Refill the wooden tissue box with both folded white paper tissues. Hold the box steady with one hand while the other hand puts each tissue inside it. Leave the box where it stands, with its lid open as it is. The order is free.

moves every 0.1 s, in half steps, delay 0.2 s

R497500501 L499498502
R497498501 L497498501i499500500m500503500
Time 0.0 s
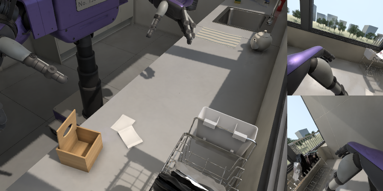C541 R431592356575552459455494411168t526481716i537682718m507683719r478684713l451681680e305640402 L537615502487563424402503519168t526518716i537318718m507317719r478316713l451319680e582616649

Li496500500m500534497r500518502l500504502
Li493500499m501577474r501572489l503539511
Li492500499m503594433r503603448l510593492
Li494499499m503568425r504588407l513606444
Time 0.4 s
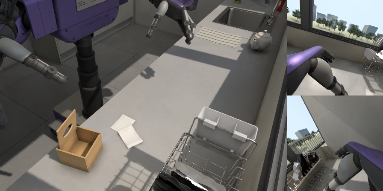C541 R431592356575552459455494411168t526481716i537682718m507683719r478684713l451681680e305640402 L537615502487563424402503519145t526519716i531318718m507377705r478366710l453344689e582616649

Lm503528446r504540419l509568421
Ll502519437
Lm501502489l500499476
Lm500500493r500500497l500497492
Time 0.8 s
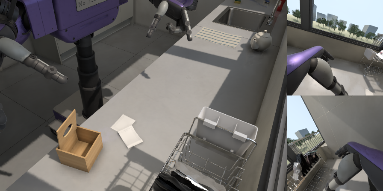C541 R431592356575552459455494411168t526481716i537682718m507683719r478684713l451681680e305640402 L537615502487563424402503519122t526519716i527317717m511423637r482430619l463434615e582615649

Lr500500498l501499495
hold
Rt500503501i500497501m500497500r500497500l500498501 L496498499t500497501i499511502
R498510499500494500500t500511501i500489501m500488500r500488500l500492504 L491504484506508496500t500489501i499519502l501500499
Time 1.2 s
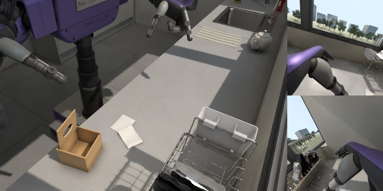C541 R431592356575552459455494411168t526481716i537682718m507683719r478684713l451681680e305640402 L537615502487563424402503519122t526519716i527317717m511424631r483430616l462432605e582616649

R498524495500486500500t500503501i500499500m500499500r500494500l500496502 L484512462514516492500t500489501i500517501
R497540490501476498500t500503500i500499500m500499500r500499500l500502499 L477518440524524488500t500488500i500513500
R497550486501468498500t500501500i500499500m500500499r500497500l500498501 L470522425530532483500t500489500i500513500e500468442
R495554485501464496500t500506501m500495500 L469524422529538481500t500487500i500514500e498464444
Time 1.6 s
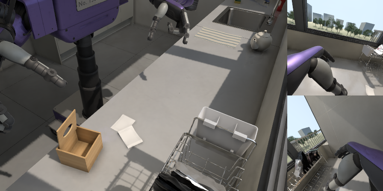C541 R432598356579554470468494406165t526488718i537678719m507679719r478677713l451678682e305651408 L534619493482574435406506533097t526505717i526339719m511423631r483430616l463432605e582613642

R495554485501464496500t500502500i500498500m500498500r500498500l500502499 L470522425526540482500t500487500i500513500e497470445
R497554486501464496500t500501500m500499501r500499500l500499501 L473522428523542483500t500487500i500513500e491478443
R497552484501464496500t500503500i500499500m500498500l500498501 L472522427522542482500t500488500i500513500e490482441
R497550486501464496500t500499500i500501500m500499500l500498501 L472522427517544483500t500488500i500512500e486488439
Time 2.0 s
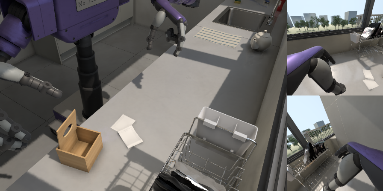C541 R432608354584554492494496400157t526491718i537674720m507675719r478673713l451677682e305671422 L528625480476587457419507559075t526490717i526355719m511423631r483430616l463432605e581603628

R497552486503466499500t500503501i500499500m500499500l500498501 L471524429513544481500t500489500i500512500e484494439
R499548485501466498500t500500499i500498500m500497500l500502499 L473522430509544482500t500489500i500512500e482498440
R501548485501466498500t500502500i500499500m500499500l501498501 L470524431509544482500t500490500i500504500
R501548485503466499500t500502500i500499500m500499500 L468526432504546482500t500490500i500504500
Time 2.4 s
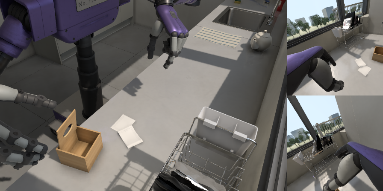C541 R433619353582553519524497403153t526494718i537673720m507673719r478672713l451673684e304676427 L523632466477595481446504584053t526476718i527371719m511424630r483430616l463432605e577596613

R501548485503466499500t500499500i500499500m500499500l500498501 L468526432502548484500t500490500i500503500
R503548486503466499500 L469528433500548483500t500497500i499500500
R505546487502466501500 L469528433498546482500t500499500i500504500m500500498r500499498l500499498
R505548487502466501500 L465528434496546483500t500498500i500502500m500500499r500499500l500499500e467524441
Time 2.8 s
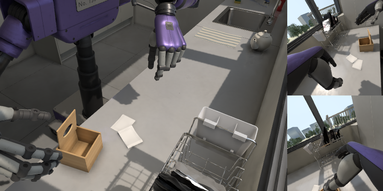C541 R433631351572551546555498416152t526493718i537671720m507671719r478672713l451672685e307674424 L516639451486599497486501599041t527465718i526373719m511424630r483430616l463432605e570595597

R507548488500466500500 L465528434493546485500t500496500i500502500r500500499e465522440
R509550488499466502500 L467528434489548483500t500492499i500505499m500500497r500500497l501500497
R509552488501466503500 L465532434487548482500t500496500i500501500m500500501r500500501l501501500
R508552490501466503500 L463532433485546482500r500500501e458532446
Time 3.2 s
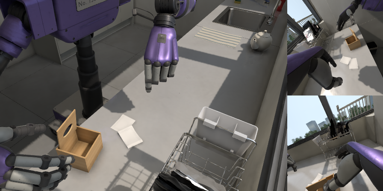C541 R434640350558551564575499434152t526493718i537671720m507671719r478672713l451672685e312668414 L511645438496600500519501598036t527462717i527376719m511424628r483430614l463431604e562596582

R508554495499468502500 L462532435483544483500e461510451
R510552502497470501500 L461534434481544482500i499500500e463484456
R510550508497474501500 L464536431479542482500i499500500e461478456
R510546514497480503500 L465538429476540478500e457510454
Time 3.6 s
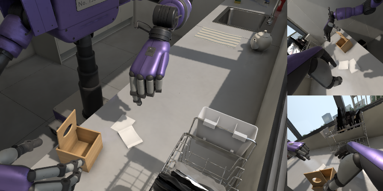C541 R435651350537549579591499458152t526493718i537671720m507671719r478672713l451672685e323659404 L504652423508599491553503585034t526460718i527376719m511424629r483430615l463432604e552594570

R508538518497488503500 L463540428474540479500e454542451
R508528520497496501500 L462552435474538479500
R504526518 L469566441474534478500
R500514511 L477576453477528481500
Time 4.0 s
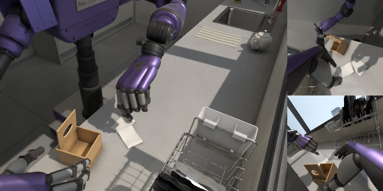C541 R437660353526549583595500470152t526493718i537671720m507671719r478672713l451672685e329659401 L498661407517595474577504564034t526460718i526375719m511424629r483430615l463432604e542597560

R497504507 L486576469481520487500
R499496504 L496566483486510493500
L498550493e488548498
L498526499
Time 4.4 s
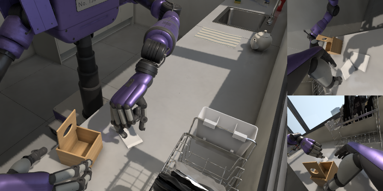C541 R437662354527550582595500469152t526493718i537671720m507671719r478672713l451672685e327661403 L495678397522589460586502551034t526460718i526375719m511424629r483430615l463432604e537609556

L497506503
L496500505
hold
hold
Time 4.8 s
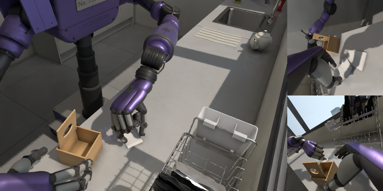C541 R437662354527550582595500469152t526493718i537671720m507671719r478672713l451672685e327661403 L495681397522588458586502551034t526460718i526375719m511424629r483430615l463432604e537611557

hold
L497496503
R496496505 L496494505
hold
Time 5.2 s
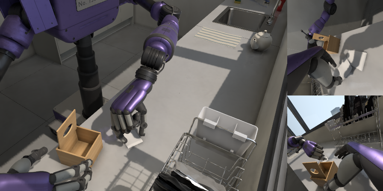C541 R437662354527550582595500469152t526493718i537671720m507671719r478672713l451672685e327661403 L495680397522588459586503551034t526460718i526375719m511424629r483430615l463432604e537611557

hold
hold
hold
hold
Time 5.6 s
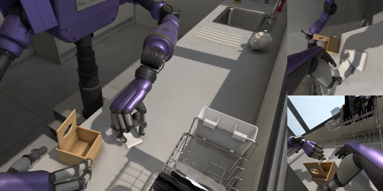C541 R437662354527550582595500469152t526493718i537671720m507671719r478672713l451672685e327661403 L495680397522588458586503551034t526460718i526375719m511424629r483430615l463432604e537611557

L499502504
L499508502
L499510502
L499508502
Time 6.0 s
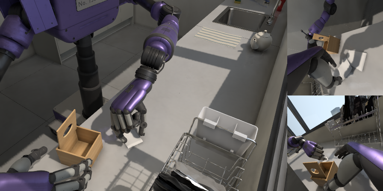C541 R437662354527550582595500469152t526493718i537671720m507671719r478672713l451672685e327661403 L495681397522588459586503551034t526460718i526375719m511424629r483430615l463432604e537612557

L499506502
L499508502
L497508501
L497508503
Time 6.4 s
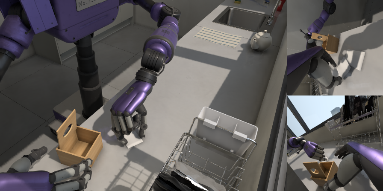C541 R437662354527550582595500469152t526493718i537671720m507671719r478672713l451672685e327661403 L495684397522588459586502551034t526460718i526375719m511424629r483430615l463432604e537613557

L497508503
L499508504
L499508502
L499498502
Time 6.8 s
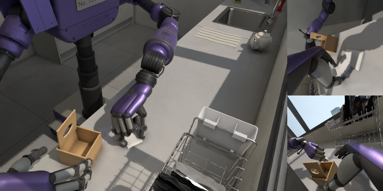C541 R437662354527550582595500469152t526493718i537671720m507671719r478672713l451672685e327661403 L495686397522588459586502551034t525460717i526375719m511424629r483430615l463432604e537614557

Lt501501500
hold
hold
L497498503
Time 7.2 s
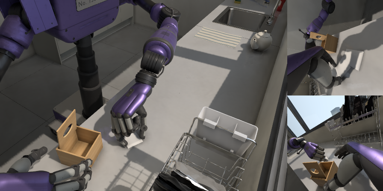C541 R437662354527550582595500469152t526493718i537671720m507671719r478672713l451672685e327661403 L495685397522588459586502551034t526460717i526375719m511424629r483430615l463432604e537614557

hold
R498500506t500504500i500496500m500495500r500495500l500499500 L497500501500502500500t501495500i500505500
R500502513 L497504501
R503506516t500504500 L497506501i500505500
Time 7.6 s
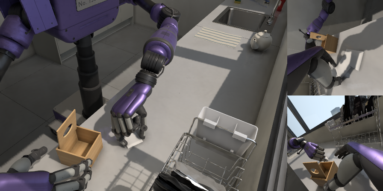C541 R437662355527550582595500469150t526494718i537670720m507670719r478671713l451672685e327661403 L495686397522588459586502550034t526460717i526376720m511424629r483430615l463432604e537614557

R504510518i500501500l500498502 Lt501495500i499505500
R504510518t500504500i500499500m500499500 L497506501t502495500i500505500
R504510518t500501500i500501500 Lt502495500i500506500
R504510518t500503500i500498500m500499500 Lt502494500i500507500
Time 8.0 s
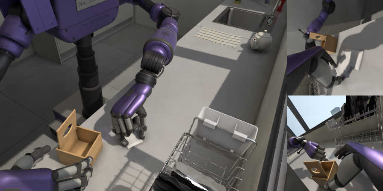C541 R438664358527550582595500469142t527498718i537668720m507666719r478668713l451669686e326663405 L495686397522588459586501550029t524458718i526381720m511424629r483430615l463432604e536614557

R504512518t500498500m500501500l501498501 Li500507499
R502512518 Lt502494500i500508499
R503512516 Lt502494500i500507500
R504510517l500501500 Lt502493500i500505500
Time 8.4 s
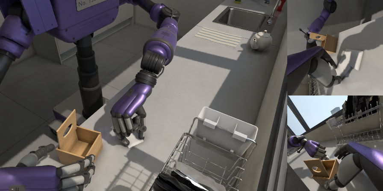C541 R439667362527550582595500469141t526498718i537666720m507666719r478668713l452667687e325666408 L495686398522588459586502550023t524455718i527388720m511424629r483430615l463432604e536614557

R504510517 Lt503493500i501506500
R504510518 Lt503493500i501507500
R502512518 Lt503492499
R502512518 Lt502492499i501508499
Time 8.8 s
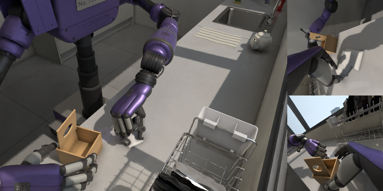C541 R440669365527550582595500469142t526498718i537666720m507667719r478668713l452667687e324668410 L495686397522588458587502550016t524450718i527392720m511424630r483430615l463432604e536615557

R504510517500500500500 Lt502493500i501510499
R504510517
R503510514 Lt501495500i501509499
R500508511 Lt501493499i501509499
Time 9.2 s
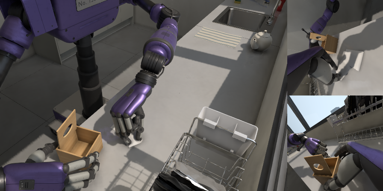C541 R441672368527550582595500469142t526498718i537666720m507667719r478668713l452667687e323671412 L495686397521588458587503550006t525443718i528399721m511424630r483430615l463432604e537615557

R501506509 Lt501493499i501509499
Lt501494500i501509499
Lt501496500i502509498
Lt500496500i501508498
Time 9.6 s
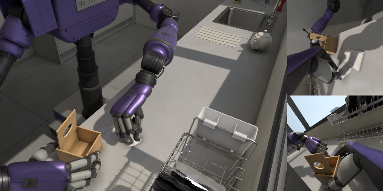C541 R442674370527550582595500469142t526498718i537666720m507667719r478668713l452667687e323672413 L495686397521588458587503550000t526436718i528404721m511424630r483430615l463432604e537615557

Lt501495500
Lt501495500
Lt501494500
Lt501495498i501507498
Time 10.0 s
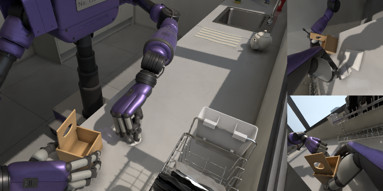C541 R442673370527550582595500469142t526498718i537666720m507667719r478668713l452667687e323672413 L495686397521588458587503550000t525433718i529408720m511424630r483430615l463432604e537615557

Lt503486495i503517494m500500496r500499496l500499497
Lt504477492i505526491m500501494r500500495l501499495
Lt504472491i505529489r500500495
Lm500500494r500500495l501499496
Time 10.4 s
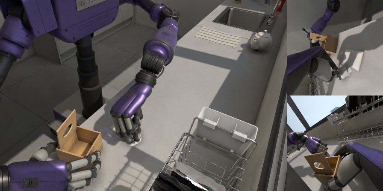C541 R442673370527550582595500469142t526498718i537666720m507667719r478668713l452667687e323672413 L495686397521588458587503550000t525433718i529408720m511424626r483429612l463431601e536615557

Lt503472490m500500494r500499495l501499496
Lm500500494r500499495l501499496
L501498503m500500495r500499495l500499496
L501488503m500500495r499499495l500499496
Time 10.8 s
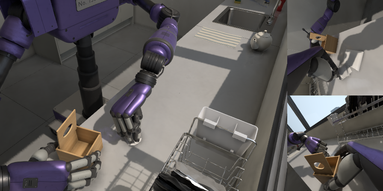C541 R442673370527550582595500469142t526498718i537666720m507667719r478668713l452667687e323672413 L495686397522588458587502550000t525433718i529409720m511424619r483429606l463430596e536615557

L501472503m500500495r499499495l500499496
L499454502t503476492i504523492m500499495r499499496l500499496
L497442503t503478493i504521493r500498497l500499497
L497434501t502485496i502514496m500498497r500498497l500499497e493466491
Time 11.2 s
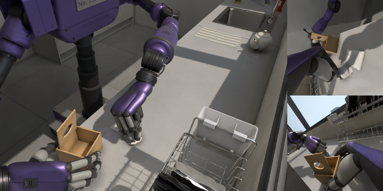C541 R442673370527550582595500469142t526498718i537666720m507667719r478668713l452667687e323672413 L495681397522588458587503550000t525434718i529410720m511424612r483428600l462428591e537613557

L497436501m500498498r499498498l500499499e493450489
L499444502t502482495i502517494r499497499e492456488
L499464502t502485495i502514495m500499499r499497499e489484489
Li502515495
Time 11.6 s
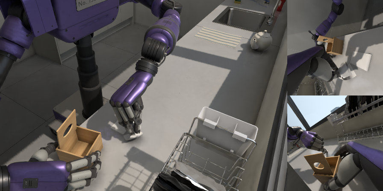C541 R442673370527550582595500469142t526498718i537666720m507667719r478668713l452667687e323672413 L495668397522588458587502550000t525434719i529409720m511422609r482426598l461427589e538601557

L499498502t503482494i503517494
Lt502480494i503518494
Lt502484496i502513496
hold
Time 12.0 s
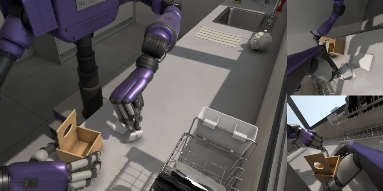C541 R442674370527550582595500469142t526498718i537666720m507667719r478668713l452667687e323672413 L495667397521588459587502550000t525435718i529411719m511421609r482424598l461427589e538600557

Lm500500501
hold
hold
hold
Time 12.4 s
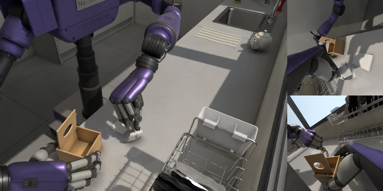C541 R442673370527550582595500469142t526498718i537666720m507667719r478668713l452667687e323672413 L495667397521588458587502550000t525434719i529409720m511421610r482424598l461427589e538600557

Rt500506500i500494500m500492500r500492500l500493503 L494474500498494506500
Rt500511500i500490500m500488500r500488500l500489504 L489450496496488511500
Rt500511500i500490500m500488500r500488500l500489503 L481426493495482519500t502484495i502516495
Rt500510500i500490500m500495500r500495500 L473416492494478528500t502481494i503518494e507490505
Rt500497500i500497500m500495500r500495500 L463416486491474531500t503479493i504521492
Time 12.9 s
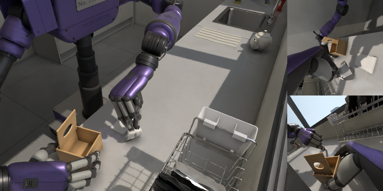C541 R442673370527550582595500469126t527506718i537658720m507657719r478658713l453656691e323672413 L494660396519589458583508555000t525434719i529409720m511421610r482424598l461427589e540598558

Rt500498500i500502500m500499500r500495500 L456422481490472533500t503476492i504524491
Rt499502500i500501500l498506498 L442432478489472534500t503474491i504526490
Rt500506500i500499500r500499500 L437442474488472532500t503472490i505529489
L433456475489474530500
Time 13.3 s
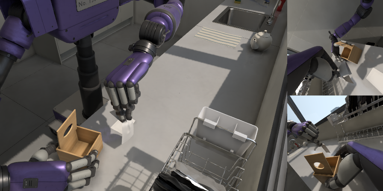C541 R442673370527550582595500469122t527506718i537655720m507653719r478652713l454648693e323672413 L485643392506590456566529569000t525433718i529408720m511421610r482424598l461427589e541592560

Rm500499500l498506498 L429464473488476527500e485518488
Rl498505498 L428474475488478526500e478536479
Rm500498500 L430486476490482522500e474550478
Ri500499500 L437496479492486516500e472550477
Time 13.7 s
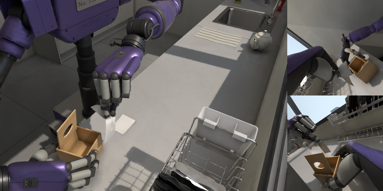C541 R442673370527550582595500469119t527508718i537654720m507654719r478653713l453647693e323672413 L471634386495587451543546578000t528434719i533410720m511421610r482424598l461427589e538591557

Rt500504500l499506497 L443506481493488512500e470542476
L451504482e472526479
L458506487e476516485
L474506495e485512490
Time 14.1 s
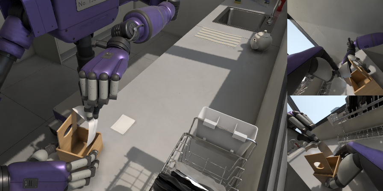C541 R442673370527550582595500469119t527508718i537654720m507653719r478653713l453646694e323672413 L459633380490585448528553580000t528434719i533410720m511421610r482424598l461427589e532597552

Le493514495
R499498504 L499498504497500501500
Lt501474491i501525490
L497502503t500481494i499518493m500500499l501500499
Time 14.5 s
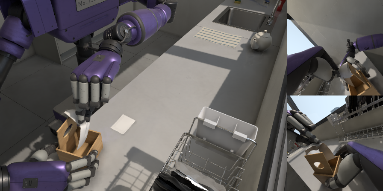C541 R442673370527550582595500469119t527508718i537654720m507653719r478653713l454646694e323672413 L455634379490584447528554580000t528434719i533410720m511421610r482424598l461427589e530598550

Lt499485495i498514495
Ll501500500
L496502505
L494504504t502485496
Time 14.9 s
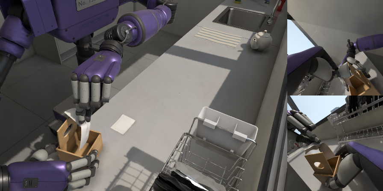C541 R442673370527550582595500469119t527508718i537654720m507653719r478653713l454646694e323672413 L455634379490584446528555579000t525433718i529409720m511421609r482424597l461427588e530599551

Lm500500501
L497500503
hold
hold
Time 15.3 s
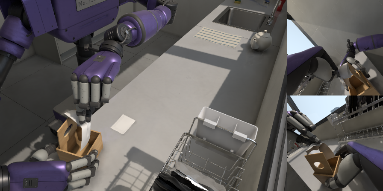C541 R442673370527550582595500469119t527508718i537654720m507653719r478653713l454646694e323672413 L454634379490584446528555579000t525433718i529409720m511421609r482424597l461427588e530600551

hold
hold
hold
L499516502e500502500
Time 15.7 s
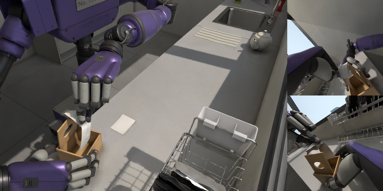C541 R442673370527550582595500469119t527508718i537654720m507653719r478653713l454646694e323672413 L454634379490584446528555579000t525433718i529409720m511421610r482424597l461427588e530599551

L501536496
L501558492t502484495i502516494
L498570489
L492574488t502482494i503519493
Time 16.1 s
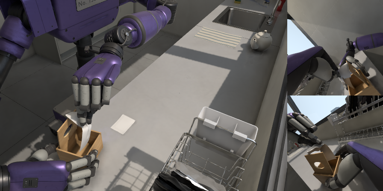C541 R442673370527550582595500469119t527508718i537654720m507653719r478653713l454646694e323672413 L455639378490584446528554579000t525433718i529409720m511421610r482424597l461427588e529602550

L485574488498502499500t503480493i504522492
L481568489t503478493i504525491
L483560494t504475492i505527490e476536489
L484550498t504473491i506530489
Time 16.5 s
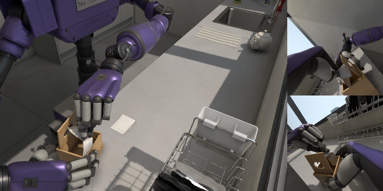C541 R442673370527550582595500469119t527508718i537654720m507653719r478653713l454646694e323672413 L453657374489584447529554579000t525432718i529408720m511421610r482424597l461427588e525612548

L485542501i505529489
L484534503
L488524504t504477492i490519492
L492512504t511482494i501521492m500500499
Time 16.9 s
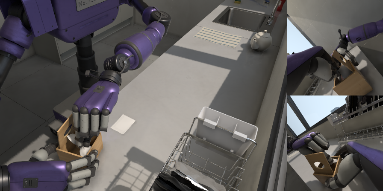C541 R442673370527550582595500469119t527508718i537654720m507653719r478653713l454646694e323672413 L451666373489584446529554579000t521429717i537413720m511421610r482424597l461427588e522620548

Lt512488497i502515495
Lt512489498i502513496
hold
Rt499504500
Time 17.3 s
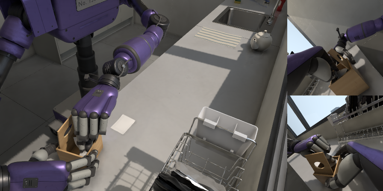C541 R442673370527550582595500469119t527508718i537654720m507653719r478653713l454646694e323672413 L450668373489583446529555579000t515430716i529411720m511421609r482424597l461427588e521622548

L496500505i502513496
Lm500500501
hold
hold
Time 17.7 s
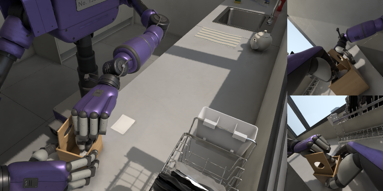C541 R442673370527550582595500469119t526508718i537654720m507653719r478653713l454646694e323672413 L450668373489583446529555579000t515431717i529411720m511421609r482424597l461427588e521622548

hold
hold
hold
hold
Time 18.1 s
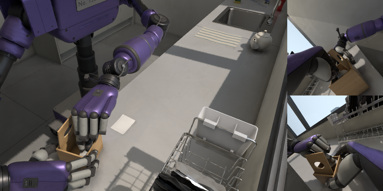C541 R442673370527550582595500469119t526508718i537654720m507653719r478653713l454646694e323672413 L450668373489583446529555579000t515430717i529411720m511421610r482424597l461427588e521622548

hold
hold
Rt500504500
hold
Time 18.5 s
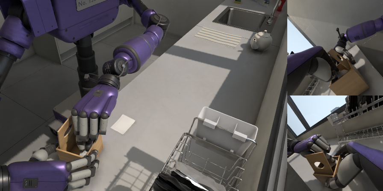C541 R442673370527550582595500469119t526508718i537654720m507653719r478653713l454646694e323672413 L450668373489583446529555579000t515431717i529411720m511421610r482424597l461427588e521621548

hold
hold
hold
hold
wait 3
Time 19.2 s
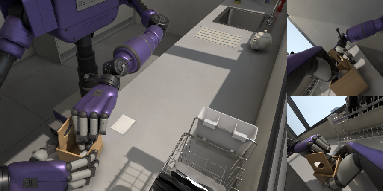C541 R442673370527550582595500469119t526508717i537654720m507653719r478653713l454646694e323672413 L450668373489583446529555579000t515431717i529411720m511421610r482424597l461427588e521621548

hold
hold
hold
hold
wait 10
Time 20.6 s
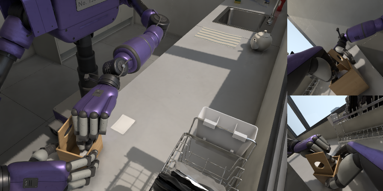C541 R442673370527550582595500469119t526508717i537654720m507653719r478653713l454646694e323672413 L450668373489583446529555579000t515431717i529411720m511421610r482424597l461427588e521621548

hold
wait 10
L496498505t512490498i501509497m500501502r500501502l501501502
L496496505t511501500i499496500m500502509r500500506
L496494505t511512500i498485501m500502515r500503508l502505510
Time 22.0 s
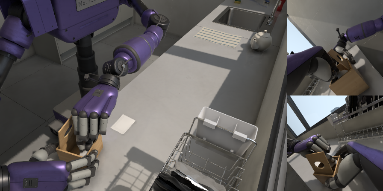C541 R442673370527550582595500469119t526508717i537654720m507653719r478653713l454646694e323672413 L450668373489583446529555579000t515431717i529411720m511421610r482424598l461427589e521621548

L496492505t511515501i497480501m500501516r500504514l502504513
L496490505t504514500i498481500
L496488505t501506500i499490499r500502508l501500506
L495478507m500500502l501500503
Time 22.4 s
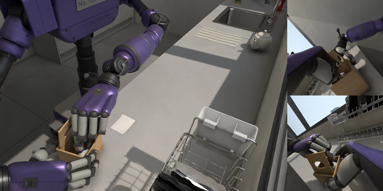C541 R442673370527550582595500469119t526508717i537654720m507653719r478653713l454646694e323672413 L450666373489583446529555579010t526445718i527394720m511423628r482429612l463432602e521621548

L497466509
L496452511i499500500r500500501
L496450511i500500501m499501500e510450495
L495466509e508456496
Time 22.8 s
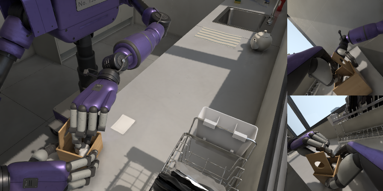C541 R442673370527550582595500469119t526508717i537654720m507653719r478653713l454646694e323672413 L450659374489583446528555579014t527446717i527390719m511423630r482429615l463432605e523617548

Li501500500e501476496
Lm499500500
hold
Li500499500
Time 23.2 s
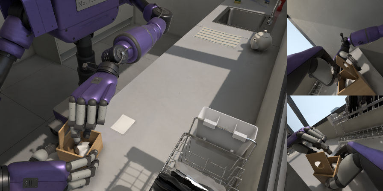C541 R442673370527550582595500469119t526508717i537654720m507653719r478653713l454646694e323672413 L450655375490584446529555579013t527446717i528391719m510424630r483429616l463432605e524612548

Li500499500m499500500
Rm500499500r500499500l500499500 L496496505t499504500i500495500
Rt500501500l499502500 L498476510t499513500i500486500m499500500
Rt500499500i500501500m500501500r500501500l500502500 L504452518502498501500t499513500i500485500m498500500
Rt500498500i500502500m500502500r500502500l499506499 L518450543505488508500t500510500i500489500
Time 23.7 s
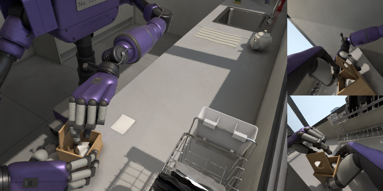C541 R442674370527550582595500469119t526508717i537654720m507653719r478653713l454642695e323672413 L450653375489583446529555579020t526451717i529387719m509424631r483429616l463432605e525612548

Rt500497500i500504500m500504500r500504500l500505499 L535466566511474517500i501496500e551494534
Rt500496500i500505500m500505500r500505500l500505499 L546498577515464523500i501499500e557488541
Rt500494500i500507500m500508500r500509500l499512496 L549516576516462525500i501500500e554478539
Rl498513496 L546532572519462524500i501500500e543480533
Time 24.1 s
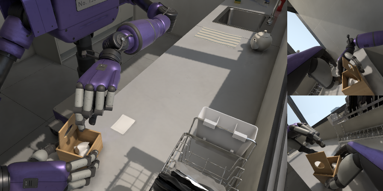C541 R442673370527550582595500469126t526505717i537657720m507657719r478657713l454650693e323672413 L458645387489584448507553584035t526460717i531376719m508424630r483429616l463432605e535611555

Rl498512496 L544530570521462523500e533490527
Rl498510497 L545530568523462524500e525476518
L545528568523460524500e523470517
Rt500501500l500504499 L546526566524460522500e518486515
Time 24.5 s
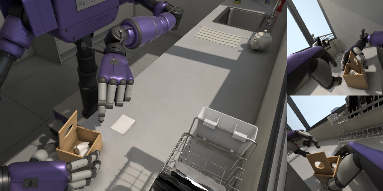C541 R442674370527550582595500469136t526500717i537662720m507663719r478664713l452662689e323672413 L468651402486587452471543586035t526461717i532376719m508424630r483429616l463432605e543611563

L545526568524460522500e518480515
L545530568523462524500e522466517
L548530567523462524500e521478518
L546542566524462522500e513512516
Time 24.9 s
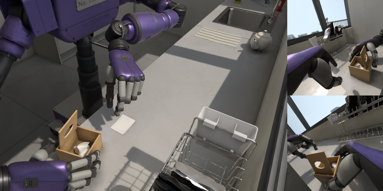C541 R442673370527550582595500469136t526501717i537662720m507663719r478664713l452664688e323672413 L478656416482588457440524576035t526461717i532376719m508424630r483429616l463432605e549608567

L542556560522462521500e506534513
L529572543520470516500e499542508
L514578525515480512500e491544501
L505570510511488504500e489536496
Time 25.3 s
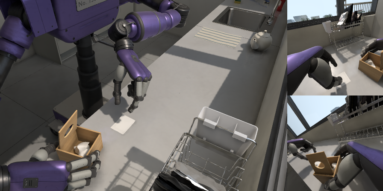C541 R442673370527550582595500469136t526501717i537662720m507663719r478664713l452663688e323672413 L487667429477589461419504558035t526461717i532376719m508424630r483429616l463432605e551614571

L499556502i499500500e491530497
L496528499e494518498
Le496508499
hold
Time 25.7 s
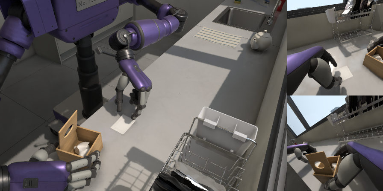C541 R442674370527550582595500469136t526501717i537662720m507663719r478664713l452663688e323672413 L487679430476590464416499554035t526461717i531376719m508424630r483429616l463432605e549620571

hold
L499500504500500500500
L499500502
L499506502
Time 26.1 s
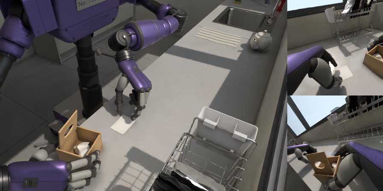C541 R442674370527550582595500469136t526501717i537662720m507663719r478664713l452663688e323672413 L487679430477590464416500554035t526461717i531376719m508424630r483429616l463432605e549619570

L500518500
L500528500499500502500
L500528500
L499522502e503518510
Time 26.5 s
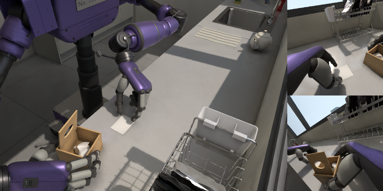C541 R442674370527550582595500469136t526501717i537662720m507663719r478664713l452663688e323672413 L488683430476590465416499554035t526461717i531376719m508424630r483429616l463432605e549622571

L497516503498500499500e504512508
L499510502
L499508502
hold
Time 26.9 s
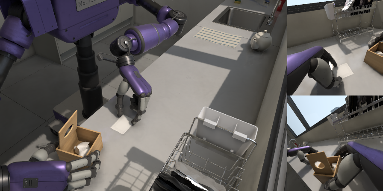C541 R442673370527550582595500469136t526501717i537662720m507663719r478664713l452663688e323672413 L488686430476590464416499555035t527460717i531376719m508424630r483429616l463432605e550624572

Lt499500501
hold
Lt499495501i498501500
Lt499494500
Lt499493500
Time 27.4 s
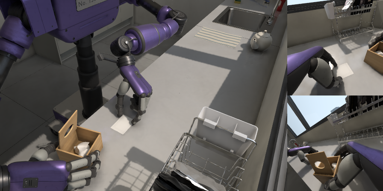C541 R442673370527550582595500469136t526501717i537662720m507663719r478664713l452663688e323672413 L488686430475590464416498555034t527460718i531376719m508424630r483429616l463432605e550624572

Lt499492499i499502500
hold
Lt499492499i500502500
Li500503500m499500500
hold
Li499503500m500499500
Lt498494500i498503500m501499500
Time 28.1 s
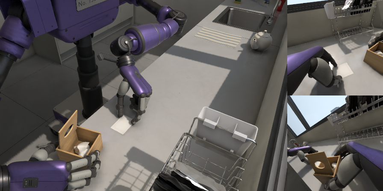C541 R442673370527550582595500469136t526501717i537662720m507663719r478664713l452663688e323672413 L487686430475590464416498555028t528454718i530377720m508424629r483429616l463432605e550624572

hold
Lt498499499i497504499m501500501
Li498505499m501500501
Lm501500501
Lt499499500m501499501
Lt499499500i499503500
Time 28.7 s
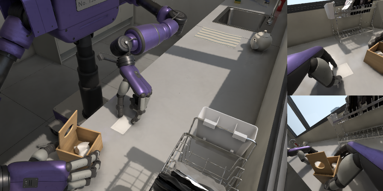C541 R442673370527550582595500469136t526501717i537662720m507663719r478664713l452663688e323672413 L488686430475590464416498555027t528456718i529381719m509425629r483429616l463432605e550624572

Li498503500
Li498503500m501500500
Li498504500
Li499504500
Li500505500
Li500506500
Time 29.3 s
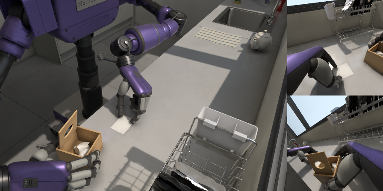C541 R442673370527550582595500469136t526501717i537662720m507663719r478664713l452663688e323672413 L488686429476590463416499555027t528457718i527384720m511424629r483429616l463432605e550624572

Li500507500
Li500508499
Li500509499
Li500508499
Li500505500
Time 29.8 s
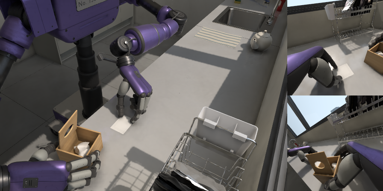C541 R442673370527550582595500469136t526501717i537662720m507663719r478664713l452663688e323672413 L488686430476590463416500554021t528455718i527391720m511424630r483429616l463432605e550624572

Li500506500
Li500506500
Li501507500
Li501508499
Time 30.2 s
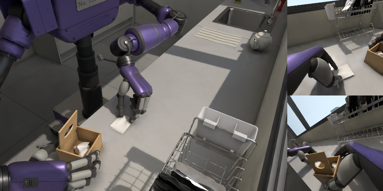C541 R442673370527550582595500469136t526501717i537662720m507663719r478664713l452663688e323672413 L488686429476590463416500554020t528456718i527396721m511424630r483429616l463432605e549624572

Li501509499
Li501507500
Li500506500
Li501506499
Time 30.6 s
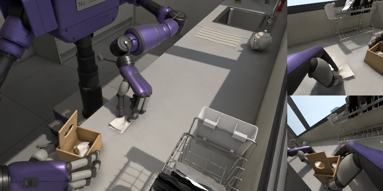C541 R442673370527550582595500469136t526501717i537662720m507663719r478664713l452663688e323672413 L488686430476590464416499554014t528454718i528405720m511424630r483429616l463432605e549624572

Lt499495499i501506498l500500499
Lt499485497i502513495m500500496r500500496l500499496
Lt500477495i503519493m500501494r500500495l501499495
Lt500475494i503520492r500500495l502499495
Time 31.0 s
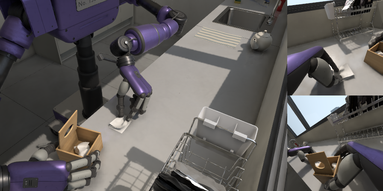C541 R442673370527550582595500469136t526501717i537662720m507663719r478664713l452663688e323672413 L488686430475590464416499554001t529447716i530417717m511424627r483429613l462431602e549624572

Li503515494m500500494r500500495l502499496
Lt500481495i503515494m500500494r500499495l501499496
Lt500480495i503516494m500500494r500499495l500499496
Li502517493m500500495r500499495l500499496
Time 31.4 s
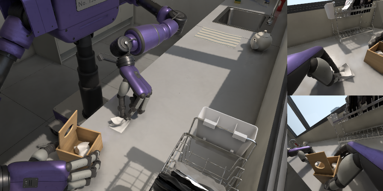C541 R442673370527550582595500469136t526501717i537662720m507663719r478664713l452663688e323672413 L488686430475590464416499554000t529443716i532420716m511424620r483429608l463430597e549624572

Lt500477494m500500495r500499495l500499496
Lm500499495r500499495l500499496
Lm500499496r499499496l500499496
Lt500477493m500498497r499498497l500499497
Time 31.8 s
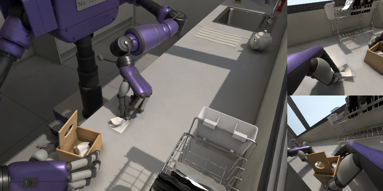C541 R442673370527550582595500469136t526501717i537662720m507663719r478664713l452663688e323672413 L488686430475590464416499554000t528443717i531421716m511424614r483428602l462429592e549624572

Lm500498497r499498498l500498498
L499496502m500498498r499497498l500499499
L499486502
L497468501t500479494i503515494
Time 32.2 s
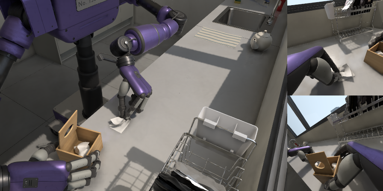C541 R442674370527550582595500469136t526501717i537662720m507663719r478664713l452663688e323672413 L488686430476590464416499554000t528442717i531420717m511422610r482426598l461427589e549624572

L497452501t499485496i501508497m500499499r500498498l501500499
L497440501t499489497i501505498e505470498
L497436501t499486496i500507497r500499499l501500500e504466495
L497438501t500484496i502510496e505468498
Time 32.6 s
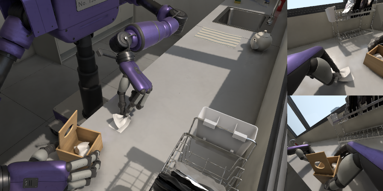C541 R442673370527550582595500469136t526501717i537662720m507663719r478664713l452663688e323672413 L488677430476590463416500554000t528442717i531420717m511421609r482424597l461427588e550619571

L497450501t501484495i503514494m500500501e507460498
L497470501t501482495i503517493e506468500
L497488501t502480494i503519492
hold
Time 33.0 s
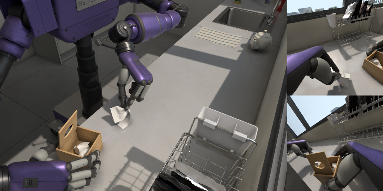C541 R442673370527550582595500469136t526501717i537662720m507663719r478664713l452663688e323672413 L488667430476590464416500554000t526438716i531418717m511421610r482424597l461427588e551610570

hold
hold
hold
Li502515493
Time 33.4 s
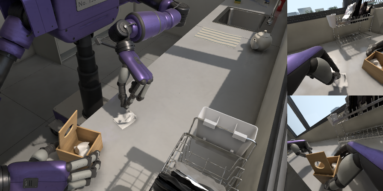C541 R442673370527550582595500469136t526501717i537662720m507663719r478664713l452663688e323672413 L488667430476590464416499554000t526438716i531419717m511420610r482424597l461427588e551610570

hold
hold
L500500504501502498500t502484495i503513494m501501500r500500501
L502504505503504499500t501498498i500497499m500501503r500501503l500501503
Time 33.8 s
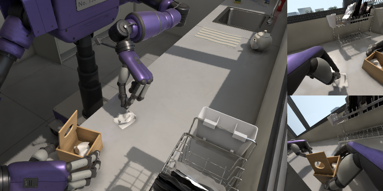C541 R442673370527550582595500469136t526501717i537662720m507663719r478664713l452663688e323672413 L488667430476590464416499554000t526437716i530417717m511420610r482424597l461427588e551610570

L502506505503508499500t500517501i498477503m500503512r501504511l501504510
L504508506503510499500t499528502i496462503m500504515l502506511
L504508506503510497500t500524502i497470502m500501508l501503511
L504508506503510497500t500511501i498478500m500500504r500501503l501501507
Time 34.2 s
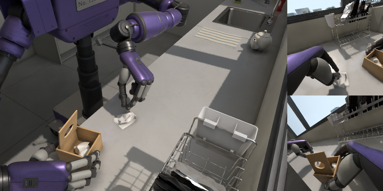C541 R442673370527550582595500469136t526501717i537662720m507663719r478664713l452663688e323672413 L489668431475591467419499559014t526450717i529396720m511424621r483428607l462431597e552610571

L504510506505512498500i499490500m500500504r499500504l501500503
L502512505505514498500m500501506r499500504l501500502
L501510503503514497500m500500504r499500504
L501508503503512497500m499499503r500500503
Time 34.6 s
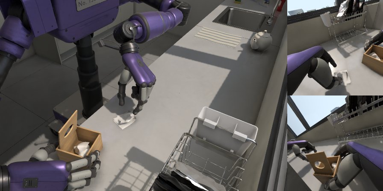C541 R442673370527550582595500469136t526501717i537662720m507663719r478664713l452663688e323672413 L490672432475593473426499567036t526462718i527374720m511425628r483429612l463432604e554610573

L501510503503510497500t500499500r500501503
L499510502503510497500e503500503
L497510501503508497500
L497506501503508497500
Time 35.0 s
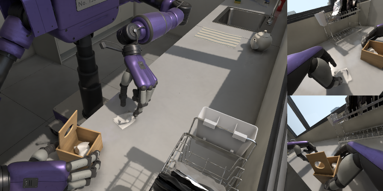C541 R442673370527550582595500469136t526501717i537662720m507663719r478664713l452663688e323672413 L490674432475594478431498572036t526461718i527373720m511424630r483430615l463432604e554609574

L497508501503506499500
L500508500501506498500
L497510501
L497510501
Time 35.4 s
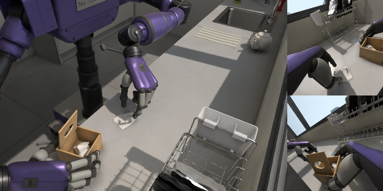C541 R442673370527550582595500469136t526501717i537662720m507663719r478664713l452663688e323672413 L490676432475595481435498576036t526461718i527373720m511424630r483430615l463432604e554608574

L497520503
L499530502
L499534502
L497528501e499522504
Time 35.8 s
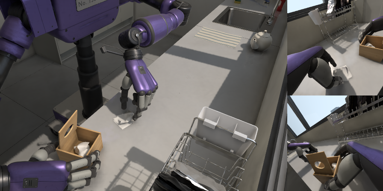C541 R442673370527550582595500469136t526501717i537662720m507663719r478664713l452663688e323672413 L490681432475595481435498576036t526461718i527373720m511424630r483430615l463432604e554611574

L497522503
L497514501
L499508502
L499506504502500501500i499501500
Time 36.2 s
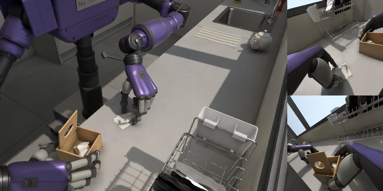C541 R442673370527550582595500469136t526501717i537662720m507663719r478664713l452663688e323672413 L490685432475595481435499576036t526461718i527374720m511424630r483430616l463432604e554614574

L497506503
Li499501499
Lt500494500i499505500
Lt500493500
Li500504500
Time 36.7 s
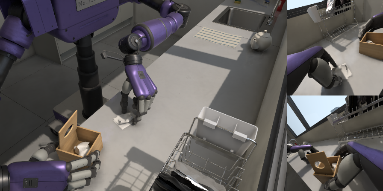C541 R442673370527550582595500469136t526501717i537662720m507663719r478664713l452663688e323672413 L490685432476595481435499576035t526460718i527374720m511424630r483430616l463432604e554614574

Lt500494500i500507499
Lt500495500i500507499
Lt500495500
Lt500495500i500505500
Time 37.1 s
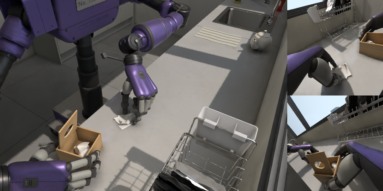C541 R442673370527550582595500469136t526501717i537662720m507663719r478664713l452663688e323672413 L490685432476595481435499576025t527452718i527378720m511424630r483430616l463432604e554614575

Lt499495500i499506500
Lt499495500
Lt499495500i499507500
Lt500495500i500508499
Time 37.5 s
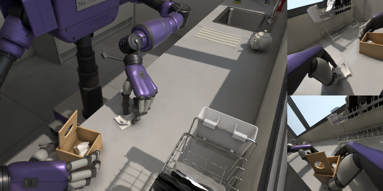C541 R442673370527550582595500469136t526501717i537662720m507663719r478664713l452663688e323672413 L490685432476595480435499576019t526447718i527380720m511424630r483430616l463432604e554614574

Lt500495500i500509499
Lt500495500i500510499
Lt500496500
Lt500495500i500507500
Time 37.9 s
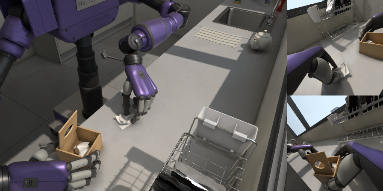C541 R442673370527550582595500469136t526501717i537662720m507663719r478664713l452663688e323672413 L490685432476595481435499576010t526441718i527387720m511424630r483430616l463432604e554614574

Lt500495499i501508499
Lt500495499i501508499
Lt500495500i501508499
L497506503t500497500i500506500
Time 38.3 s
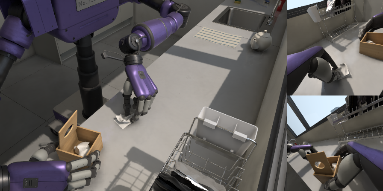C541 R442673370527550582595500469136t526501717i537662720m507663719r478664713l452663688e323672413 L491686432476595481435499576001t527436718i528393720m511424630r483430616l463432604e554614574

Lt500497500i500505500
Lt499496500i500505500
Li500506500
Lt500495500i501506500
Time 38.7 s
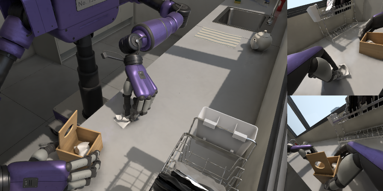C541 R442673370527550582595500469136t526501717i537662720m507663719r478664713l452663688e323672413 L490685432475595481435498576000t527433718i528399720m511424630r483430616l463432604e554614574

Lt500495500i501508500
Lt500495500i501509499
Lt500495499i501510498
Lt501493498i502512497m500500499r500500499l501500499
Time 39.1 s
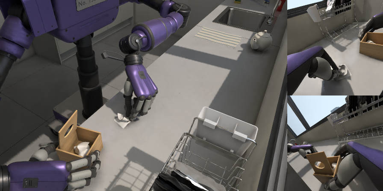C541 R442673370527550582595500469136t526501717i537662720m507663719r478664713l452663688e323672413 L491685432475595481435499576000t526428719i528403722m511424630r483430616l463432604e554614574

Lt501483494i503522493m500500495r500499495l501499496
Lt502474490i505530489m500501494r500500495l501499495
Lt503472489i506532488m501500494r500500495l501499495
Lm501500494r500500495l501499496
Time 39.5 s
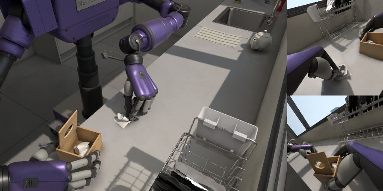C541 R442673370527550582595500469136t526501717i537662720m507663719r478664713l452663688e323672413 L491685432475595481435498576000t526428718i528404721m511424626r483429612l463431601e554614574

Lt502472490m500500494r500499495l501499496
Lm500500495r500499495l501499496
Lm500500495r500499495l500499496
Lm500500495r499499495l500499496
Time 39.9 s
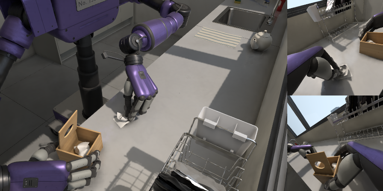C541 R442673370527550582595500469136t526501717i537662720m507663719r478664713l452663688e323672413 L491686432475595482435498576000t530428718i535404722m511424618r483429605l463430595e554614575

Lm500500495r499499495l500499496
Lm500499496r499498496l500499497
L496502500m500498497l500499497
L496494500m500498497r500498498l500499498
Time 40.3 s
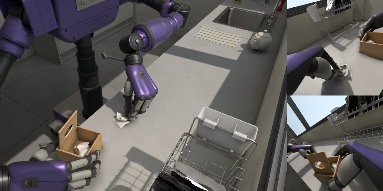C541 R442673370527550582595500469136t526501717i537662720m507663719r478664713l452663688e323672413 L491686432475595482435498576000t530428718i535404722m511423612r483428599l462428590e554614574

L496482500m500498498r500497498l500499499
L497464501t498475491i498529489
L497450501t498482494i497522492m500499499l500499499e503478499
L497442501t499485495i499519494r499499499e501472496
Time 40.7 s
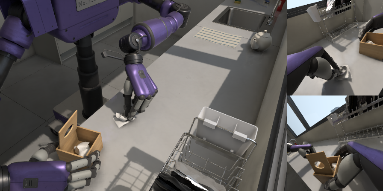C541 R442673370527550582595500469136t526501717i537662720m507663719r478664713l452663688e323672413 L490682432475595481435498576000t529428718i533404722m511421609r483425598l461427589e554612574

L496436500t502482494i504522493l501500500e501470496
L497440501t502485495i503520494e503472499
L499452504t502482494i503522493
L497472501t502479493i503524492
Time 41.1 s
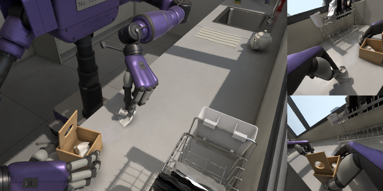C541 R442673370527550582595500469136t526501717i537662720m507663719r478664713l452663688e323672413 L490670432475595481435498576000t526429718i529404721m511421609r482425597l461426588e555604574

L497490501t502476492i504526491m500501501
Lt503474491i505528490
Lt502480493i504522492m501500500
Lt502485496i503517495m500499499
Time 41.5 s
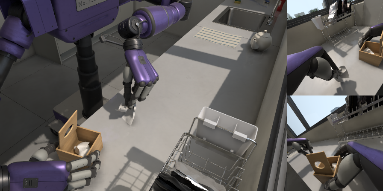C541 R442674370527550582595500469136t526501717i537662720m507663719r478664713l452663688e323672413 L490666432475595482435498576000t526429718i528405721m511421610r482425597l461426588e555602573

hold
L498498499
L500496500m500501501
Li502518494
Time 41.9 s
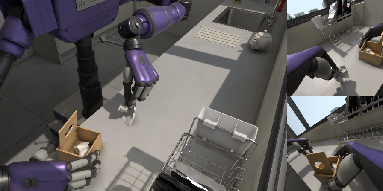C541 R442673370527550582595500469136t526501717i537662720m507663719r478664713l452663688e323672413 L490666432475595481435498576000t526429719i529404721m511420609r482425597l461426588e555602573

hold
Lt502485495
hold
hold
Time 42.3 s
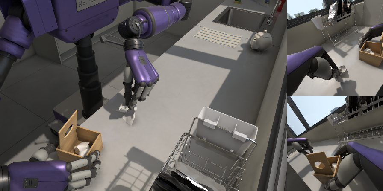C541 R442673370527550582595500469136t526501717i537662720m507663719r478664713l452663688e323672413 L491666432475595481435498576000t525428718i528403722m511421610r482425597l461426588e555602573

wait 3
Rt500506500i500497500m500495500r500495500l499495502 L493474495496504499500
Rt500513500i500490500m500488500r500488500 L487444489490510498500e509466510
Ri500490500m500488500r500488500l500495502 L478416479484518496500t502485495i503520494e509438510
Rt500501500i500491500m500495500r500495500l500495501 L470406467480524497500t502482494i504523493e507454509
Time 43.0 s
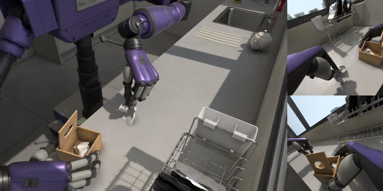C541 R442674370527550582595500469131t526504717i537661720m507661719r478661713l452661690e323672413 L490663431475595480437500578000t525428718i528403721m511421610r482425597l461426588e555599574

Rt500502501i500502500m500500499l500495501 L456412452477526498500t502479493i504525492e497478497
Rt501506501i500501500 L448424440475528497500t503476492i505526491e492470493
Rt500508501r500499500 L440436431471530498500t503473491i505529490e488484487
Rt500506500i500499500m500499501r500499500 L435444427469530497500t503471489i505531488e481514476
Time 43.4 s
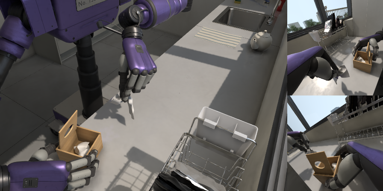C541 R442673370527550582595500469120t526507718i537654720m507654719r478653713l452654691e323672413 L482645422473592472452512587000t525429719i528405721m511421610r482425597l461426588e554587573

Rm500497501 L437456428470526500500e480538473
L440462426470524500500e474544467
L441470429472522500500e473548469
L443480434474518501500e468548465
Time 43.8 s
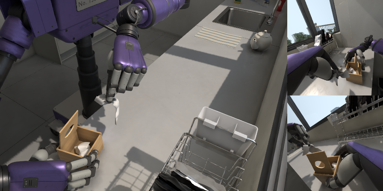C541 R442674370527550582595500469119t526509718i537655720m507654719r478654713l452653691e323672413 L469635406468588464473528592000t525429718i528404721m511421610r482425597l461426588e548586566

L453494442478512501500e471548470
L459500449482508502500e469546469
L464504459e468544471
L470504467e472538477
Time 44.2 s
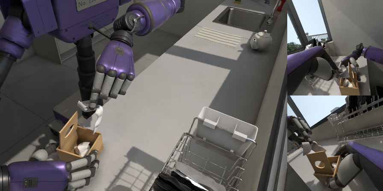C541 R442673370527550582595500469119t526509718i537655720m507654720r478654713l452653691e323672413 L458631392464583458487540591000t525429718i528404721m511421610r482424597l461426588e540589558

L481502482493498502500e483530483
Le496524494
hold
L499500502497498501500t503477492i505525491m500499499
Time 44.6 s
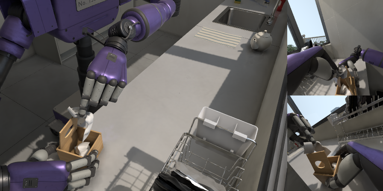C541 R442674370527550582595500469119t526509718i537655720m507654720r478654713l452653691e323672413 L453632385463582456488543590000t525429718i528405721m511421610r482424597l461426588e536592555

Lt502484495i503519494l501500500
Lt502485496i503518495
L499500504
hold
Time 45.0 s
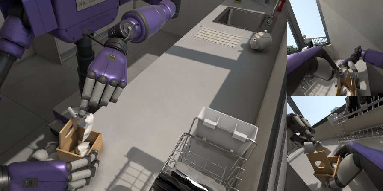C541 R442673370527550582595500469119t526509718i537655720m507654720r478654713l452653691e323672413 L453632385462581454487544589000t526429718i529404721m511420609r482425597l461426588e536593555

Lt502484495
Lm500501501
hold
hold
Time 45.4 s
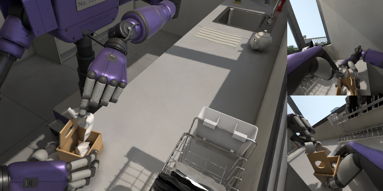C541 R442673370527550582595500469119t526509718i537655720m507654720r478654713l452653691e323672413 L453632385462581454487544589000t525430719i529405721m511420609r482425597l461426588e536594555

hold
hold
hold
hold
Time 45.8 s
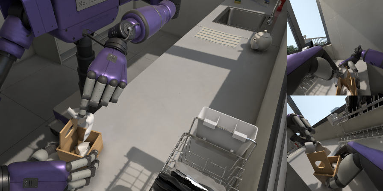C541 R442673370527550582595500469119t526509718i537655720m507654720r478654713l452653691e323672413 L453632385462581454487544589000t525430719i529405721m511421610r482425597l461426588e536594555

hold
hold
hold
hold
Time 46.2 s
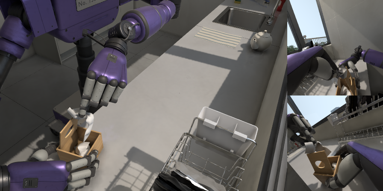C541 R442673370527550582595500469119t526509718i537655720m507654720r478654713l452653691e323672413 L453632385462581454487544589000t525430719i529405721m511421610r482425597l461426588e536594555

hold
hold
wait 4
L501516498
L502538490
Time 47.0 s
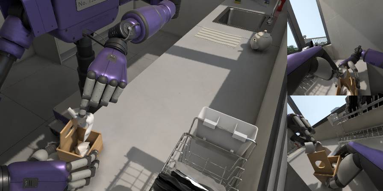C541 R442673370527550582595500469119t526509718i537655720m507654720r478654713l452653691e323672413 L453632385462581454487544589000t525430719i529405721m511421610r482425597l461426588e536594555

L500564483t502483494i503518494
L492578480t502480493i503521493l501500501e480550486
L483582477t503477492i504523492
L475580476t503474491i504524491
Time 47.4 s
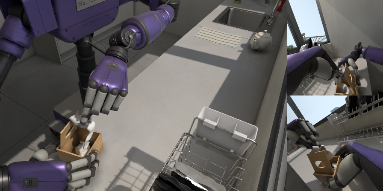C541 R442673370527550582595500469119t526509718i537655720m507654720r478654713l452653691e323672413 L454644381462581455487543589000t525431719i529407720m511421610r482424597l461426588e533600553

L474574478t503471490i504527490
L477566481t503469489i504529489
L484556486498498499500e468538484
L485548488i505529489
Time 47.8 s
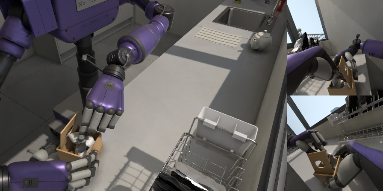C541 R442673370527550582595500469119t526509718i537655720m507654720r478654713l452653691e323672413 L449662376462581456488543589000t525430719i528406721m511421610r482424597l461426589e526611549

Rt499505500m500498499 L488534491
L491528497e481536495
L494514500e486526497
Lt503473491i505528490l501500500e493512497
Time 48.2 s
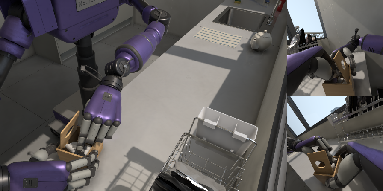C541 R442673370527550582595500469119t526509718i537655720m507654719r478654713l452653691e323672413 L447669373462581455488544589000t525430719i528405721m511421610r482424597l461426589e521617547

Lt503472490i505530489
Lt503478493i504524492m500499499
Lt502484495i503517494
Li503517495
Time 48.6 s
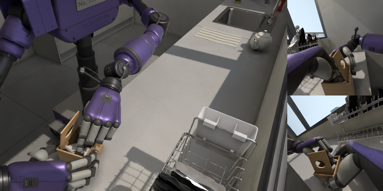C541 R442673370527550582595500469119t526509718i537655720m507654719r478654713l452653691e323672413 L447669373462581455487544589000t525430719i528405721m511421610r482424597l461426589e521619547

L496502505
hold
hold
Lm500501501
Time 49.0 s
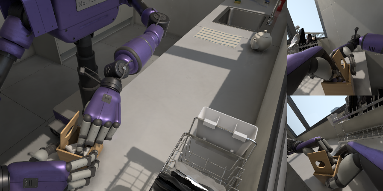C541 R442673370527550582595500469119t526509718i537655720m507654719r478654713l452653691e323672413 L447669373462581454487544589000t525431719i529406721m511420609r482424597l461426589e521619547

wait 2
L498498506t502486496i502513496m500500502r500501501l501501501
L498496506t501498498i499498500m500502508r500500505l502503504
L498494506t501511498i499490499m500502515r500501510l501502508
L496492505t501515499i498483499m499499513r500503510l501503509
L496490505t501515499i498482498m500500506r500502507
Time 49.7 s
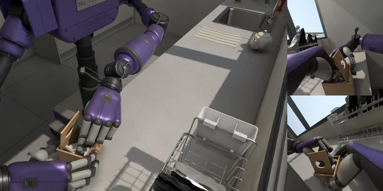C541 R442673370527550582595500469119t526509718i537655720m507654719r478654713l452653691e323672413 L447669373462581454487544589000t526433718i528406721m511423618r482425603l462429593e521619547

L497488507t500508500i499490499m500500504r500501504l500501503
L501476509t500502500i499497500m500500503r500500504l501500503
L502462511m499500503l501500503
L502444511m500501503r500500503l501500503
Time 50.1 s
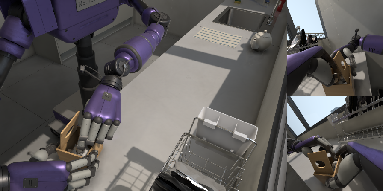C541 R442673370527550582595500469119t526509718i537655720m507654719r478654713l452653691e323672413 L448665374463581454487544589014t526447717i527390719m511423627r482427611l462431600e523618548

L502434511i501501500m499501502r500501502l501500503e513440499
L505430510m499501502r500501502l501501502
L505432508r500501502l501501502
L504446506r500501502
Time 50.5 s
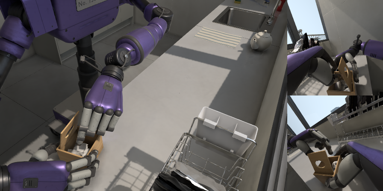C541 R442673370527550582595500469119t526509718i537655720m507654719r478654713l452653691e323672413 L450652375462580454486545588014t526446718i528390719m510424630r483428614l462431604e526609549

L503460503m499500500r500501501
L499478504
Li501500500
Lm499500500
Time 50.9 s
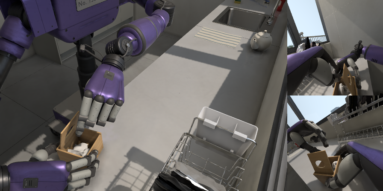C541 R442673370527550582595500469119t526509718i537655720m507654719r478654713l452653691e323672413 L451643376462581455487544589013t527446718i528390719m510424630r483429616l463432605e527601549

Lm498500500
Li501500500
L489500507
L479500509i502499500m499500500
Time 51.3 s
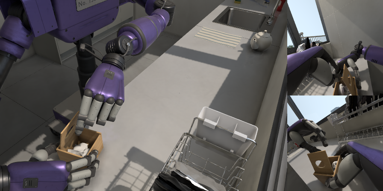C541 R442673370527550582595500469119t526509718i537655720m507654719r478654713l452653691e323672413 L451643376462581455487544589013t526446718i530391719m508424630r483429616l463432605e527602549

L472500511i500499500m499500500e493502495
L472500511i500499500
L478500509m499500500
L479502509i500499500m498500500
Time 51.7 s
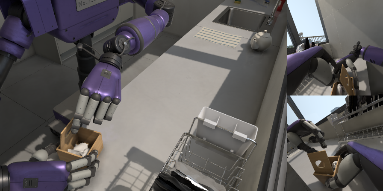C541 R442673370527550582595500469119t526509718i537655720m507654719r478654713l452653691e323672413 L447643377462581454487544589013t526446718i531391719m507424630r483429616l463432605e527602548

L482502508i501499500
L485500507
Li501499500m498500499
L494500504
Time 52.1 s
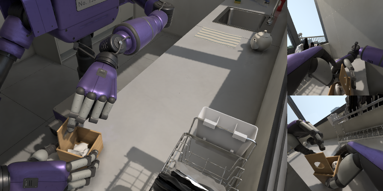C541 R442673370527550582595500469119t526509718i537655720m507654719r478654713l452653691e323672413 L444643378462581454487544589013t526446718i533392719m506423631r483429616l463432605e526603548

Li501498500m498500499
Lm498501500
Rt499503500m500499500r500499500 L501498503t500506500i503492501
Rt500501500i500499500 L518492503t500514500i502484501
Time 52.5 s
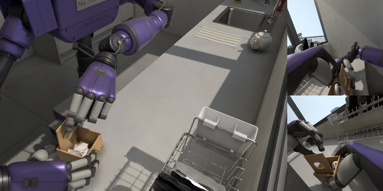C541 R442673370527550582595500469119t526509718i537655720m507654719r478654713l452653691e323672413 L443643378462581454487544589013t526447718i535392719m505423630r483429616l463432605e526603548

Rt500499500i500501500m500501500r500501500l500501500 L539482504
Rt500498500i500503500m500502500r500502500 L563466513e535466521
R497496501t500497500i500504500m500504500r500504500l501500500 L577452529e553454537
R493486489t500496500i500505500m500505500r500505500l500503499 L579442553e568454551
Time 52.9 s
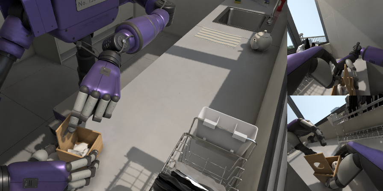C541 R442674370527550582595500469121t526508718i537656720m507655719r478655713l452654691e323672413 L451640378463581454487544589034t526460718i537376720m504424630r483430616l463432605e530600550

R488474474t500488500i500512500m500512500r500513500l500514495 L572444571i499500500e575462562
R483454453t500487500i500512500m500513500r500514500l500515495 L557452587e575470568
R478438438l500513495 L544464593e570474571
R476422431 L533474589e560476567
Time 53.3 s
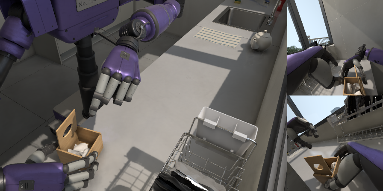C541 R440667362527549583595500469148t526495718i537669720m507669719r478670713l452668686e324668409 L469626393463579452485546587035t526460718i537376720m504424630r483430616l463432605e546593564

R476420438l499504498 L524484577e549476559
R480422450 L517490558
R484428464 L510492542
R489442477 L501496526
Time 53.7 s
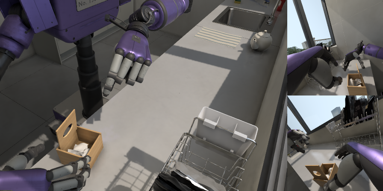C541 R436652351526549583595500470152t526493718i537671720m507671719r478672713l452669686e329655399 L475622407463579451485547587035t526460718i537376720m504424630r483430616l463432605e558592577

R493460485
R494480493
Li499500500
hold
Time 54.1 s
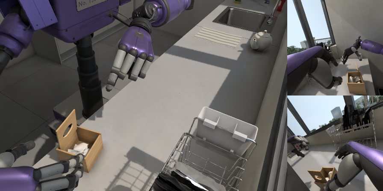C541 R434643346526550582595500469152t526493718i537671720m507671719r478672713l452669686e330649395 L476622409462580454487544589035t526460718i537376720m504424630r483430616l463432605e559589579

hold
L497500503
hold
hold
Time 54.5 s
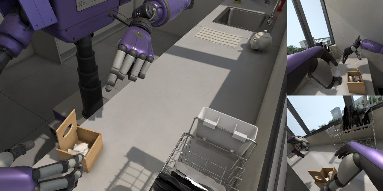C541 R434643346527550582595500469152t526493718i537671720m507671719r478672713l452669686e330649395 L476622410462581454487544589035t527460718i537375720m504424630r483430616l463432605e559589579

R499498504 L495500502
hold
hold
hold
hold
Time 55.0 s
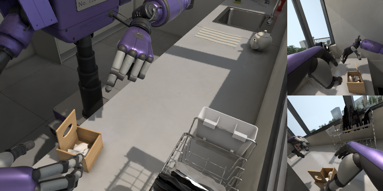C541 R434643346527550582595500469152t526493718i537671720m507671719r478672713l452669686e330649395 L476622410462581455487544589035t527460718i537375720m504424630r483430616l463432605e559589579

hold
hold
hold
hold
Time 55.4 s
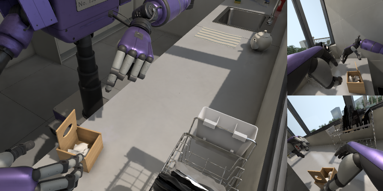C541 R434643346527550582595500469152t526493718i537671720m507671719r478672713l452669686e330649395 L476622410462581455487544589035t527460718i537375720m504424630r483430616l463432605e559589579

hold
hold
hold
hold
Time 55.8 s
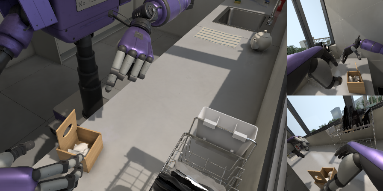C541 R434643346527550582595500469152t526493718i537671720m507671719r478672713l452669686e330649395 L476622410462581455487544589035t527460718i537375720m504424630r483430616l463432605e559589579

done
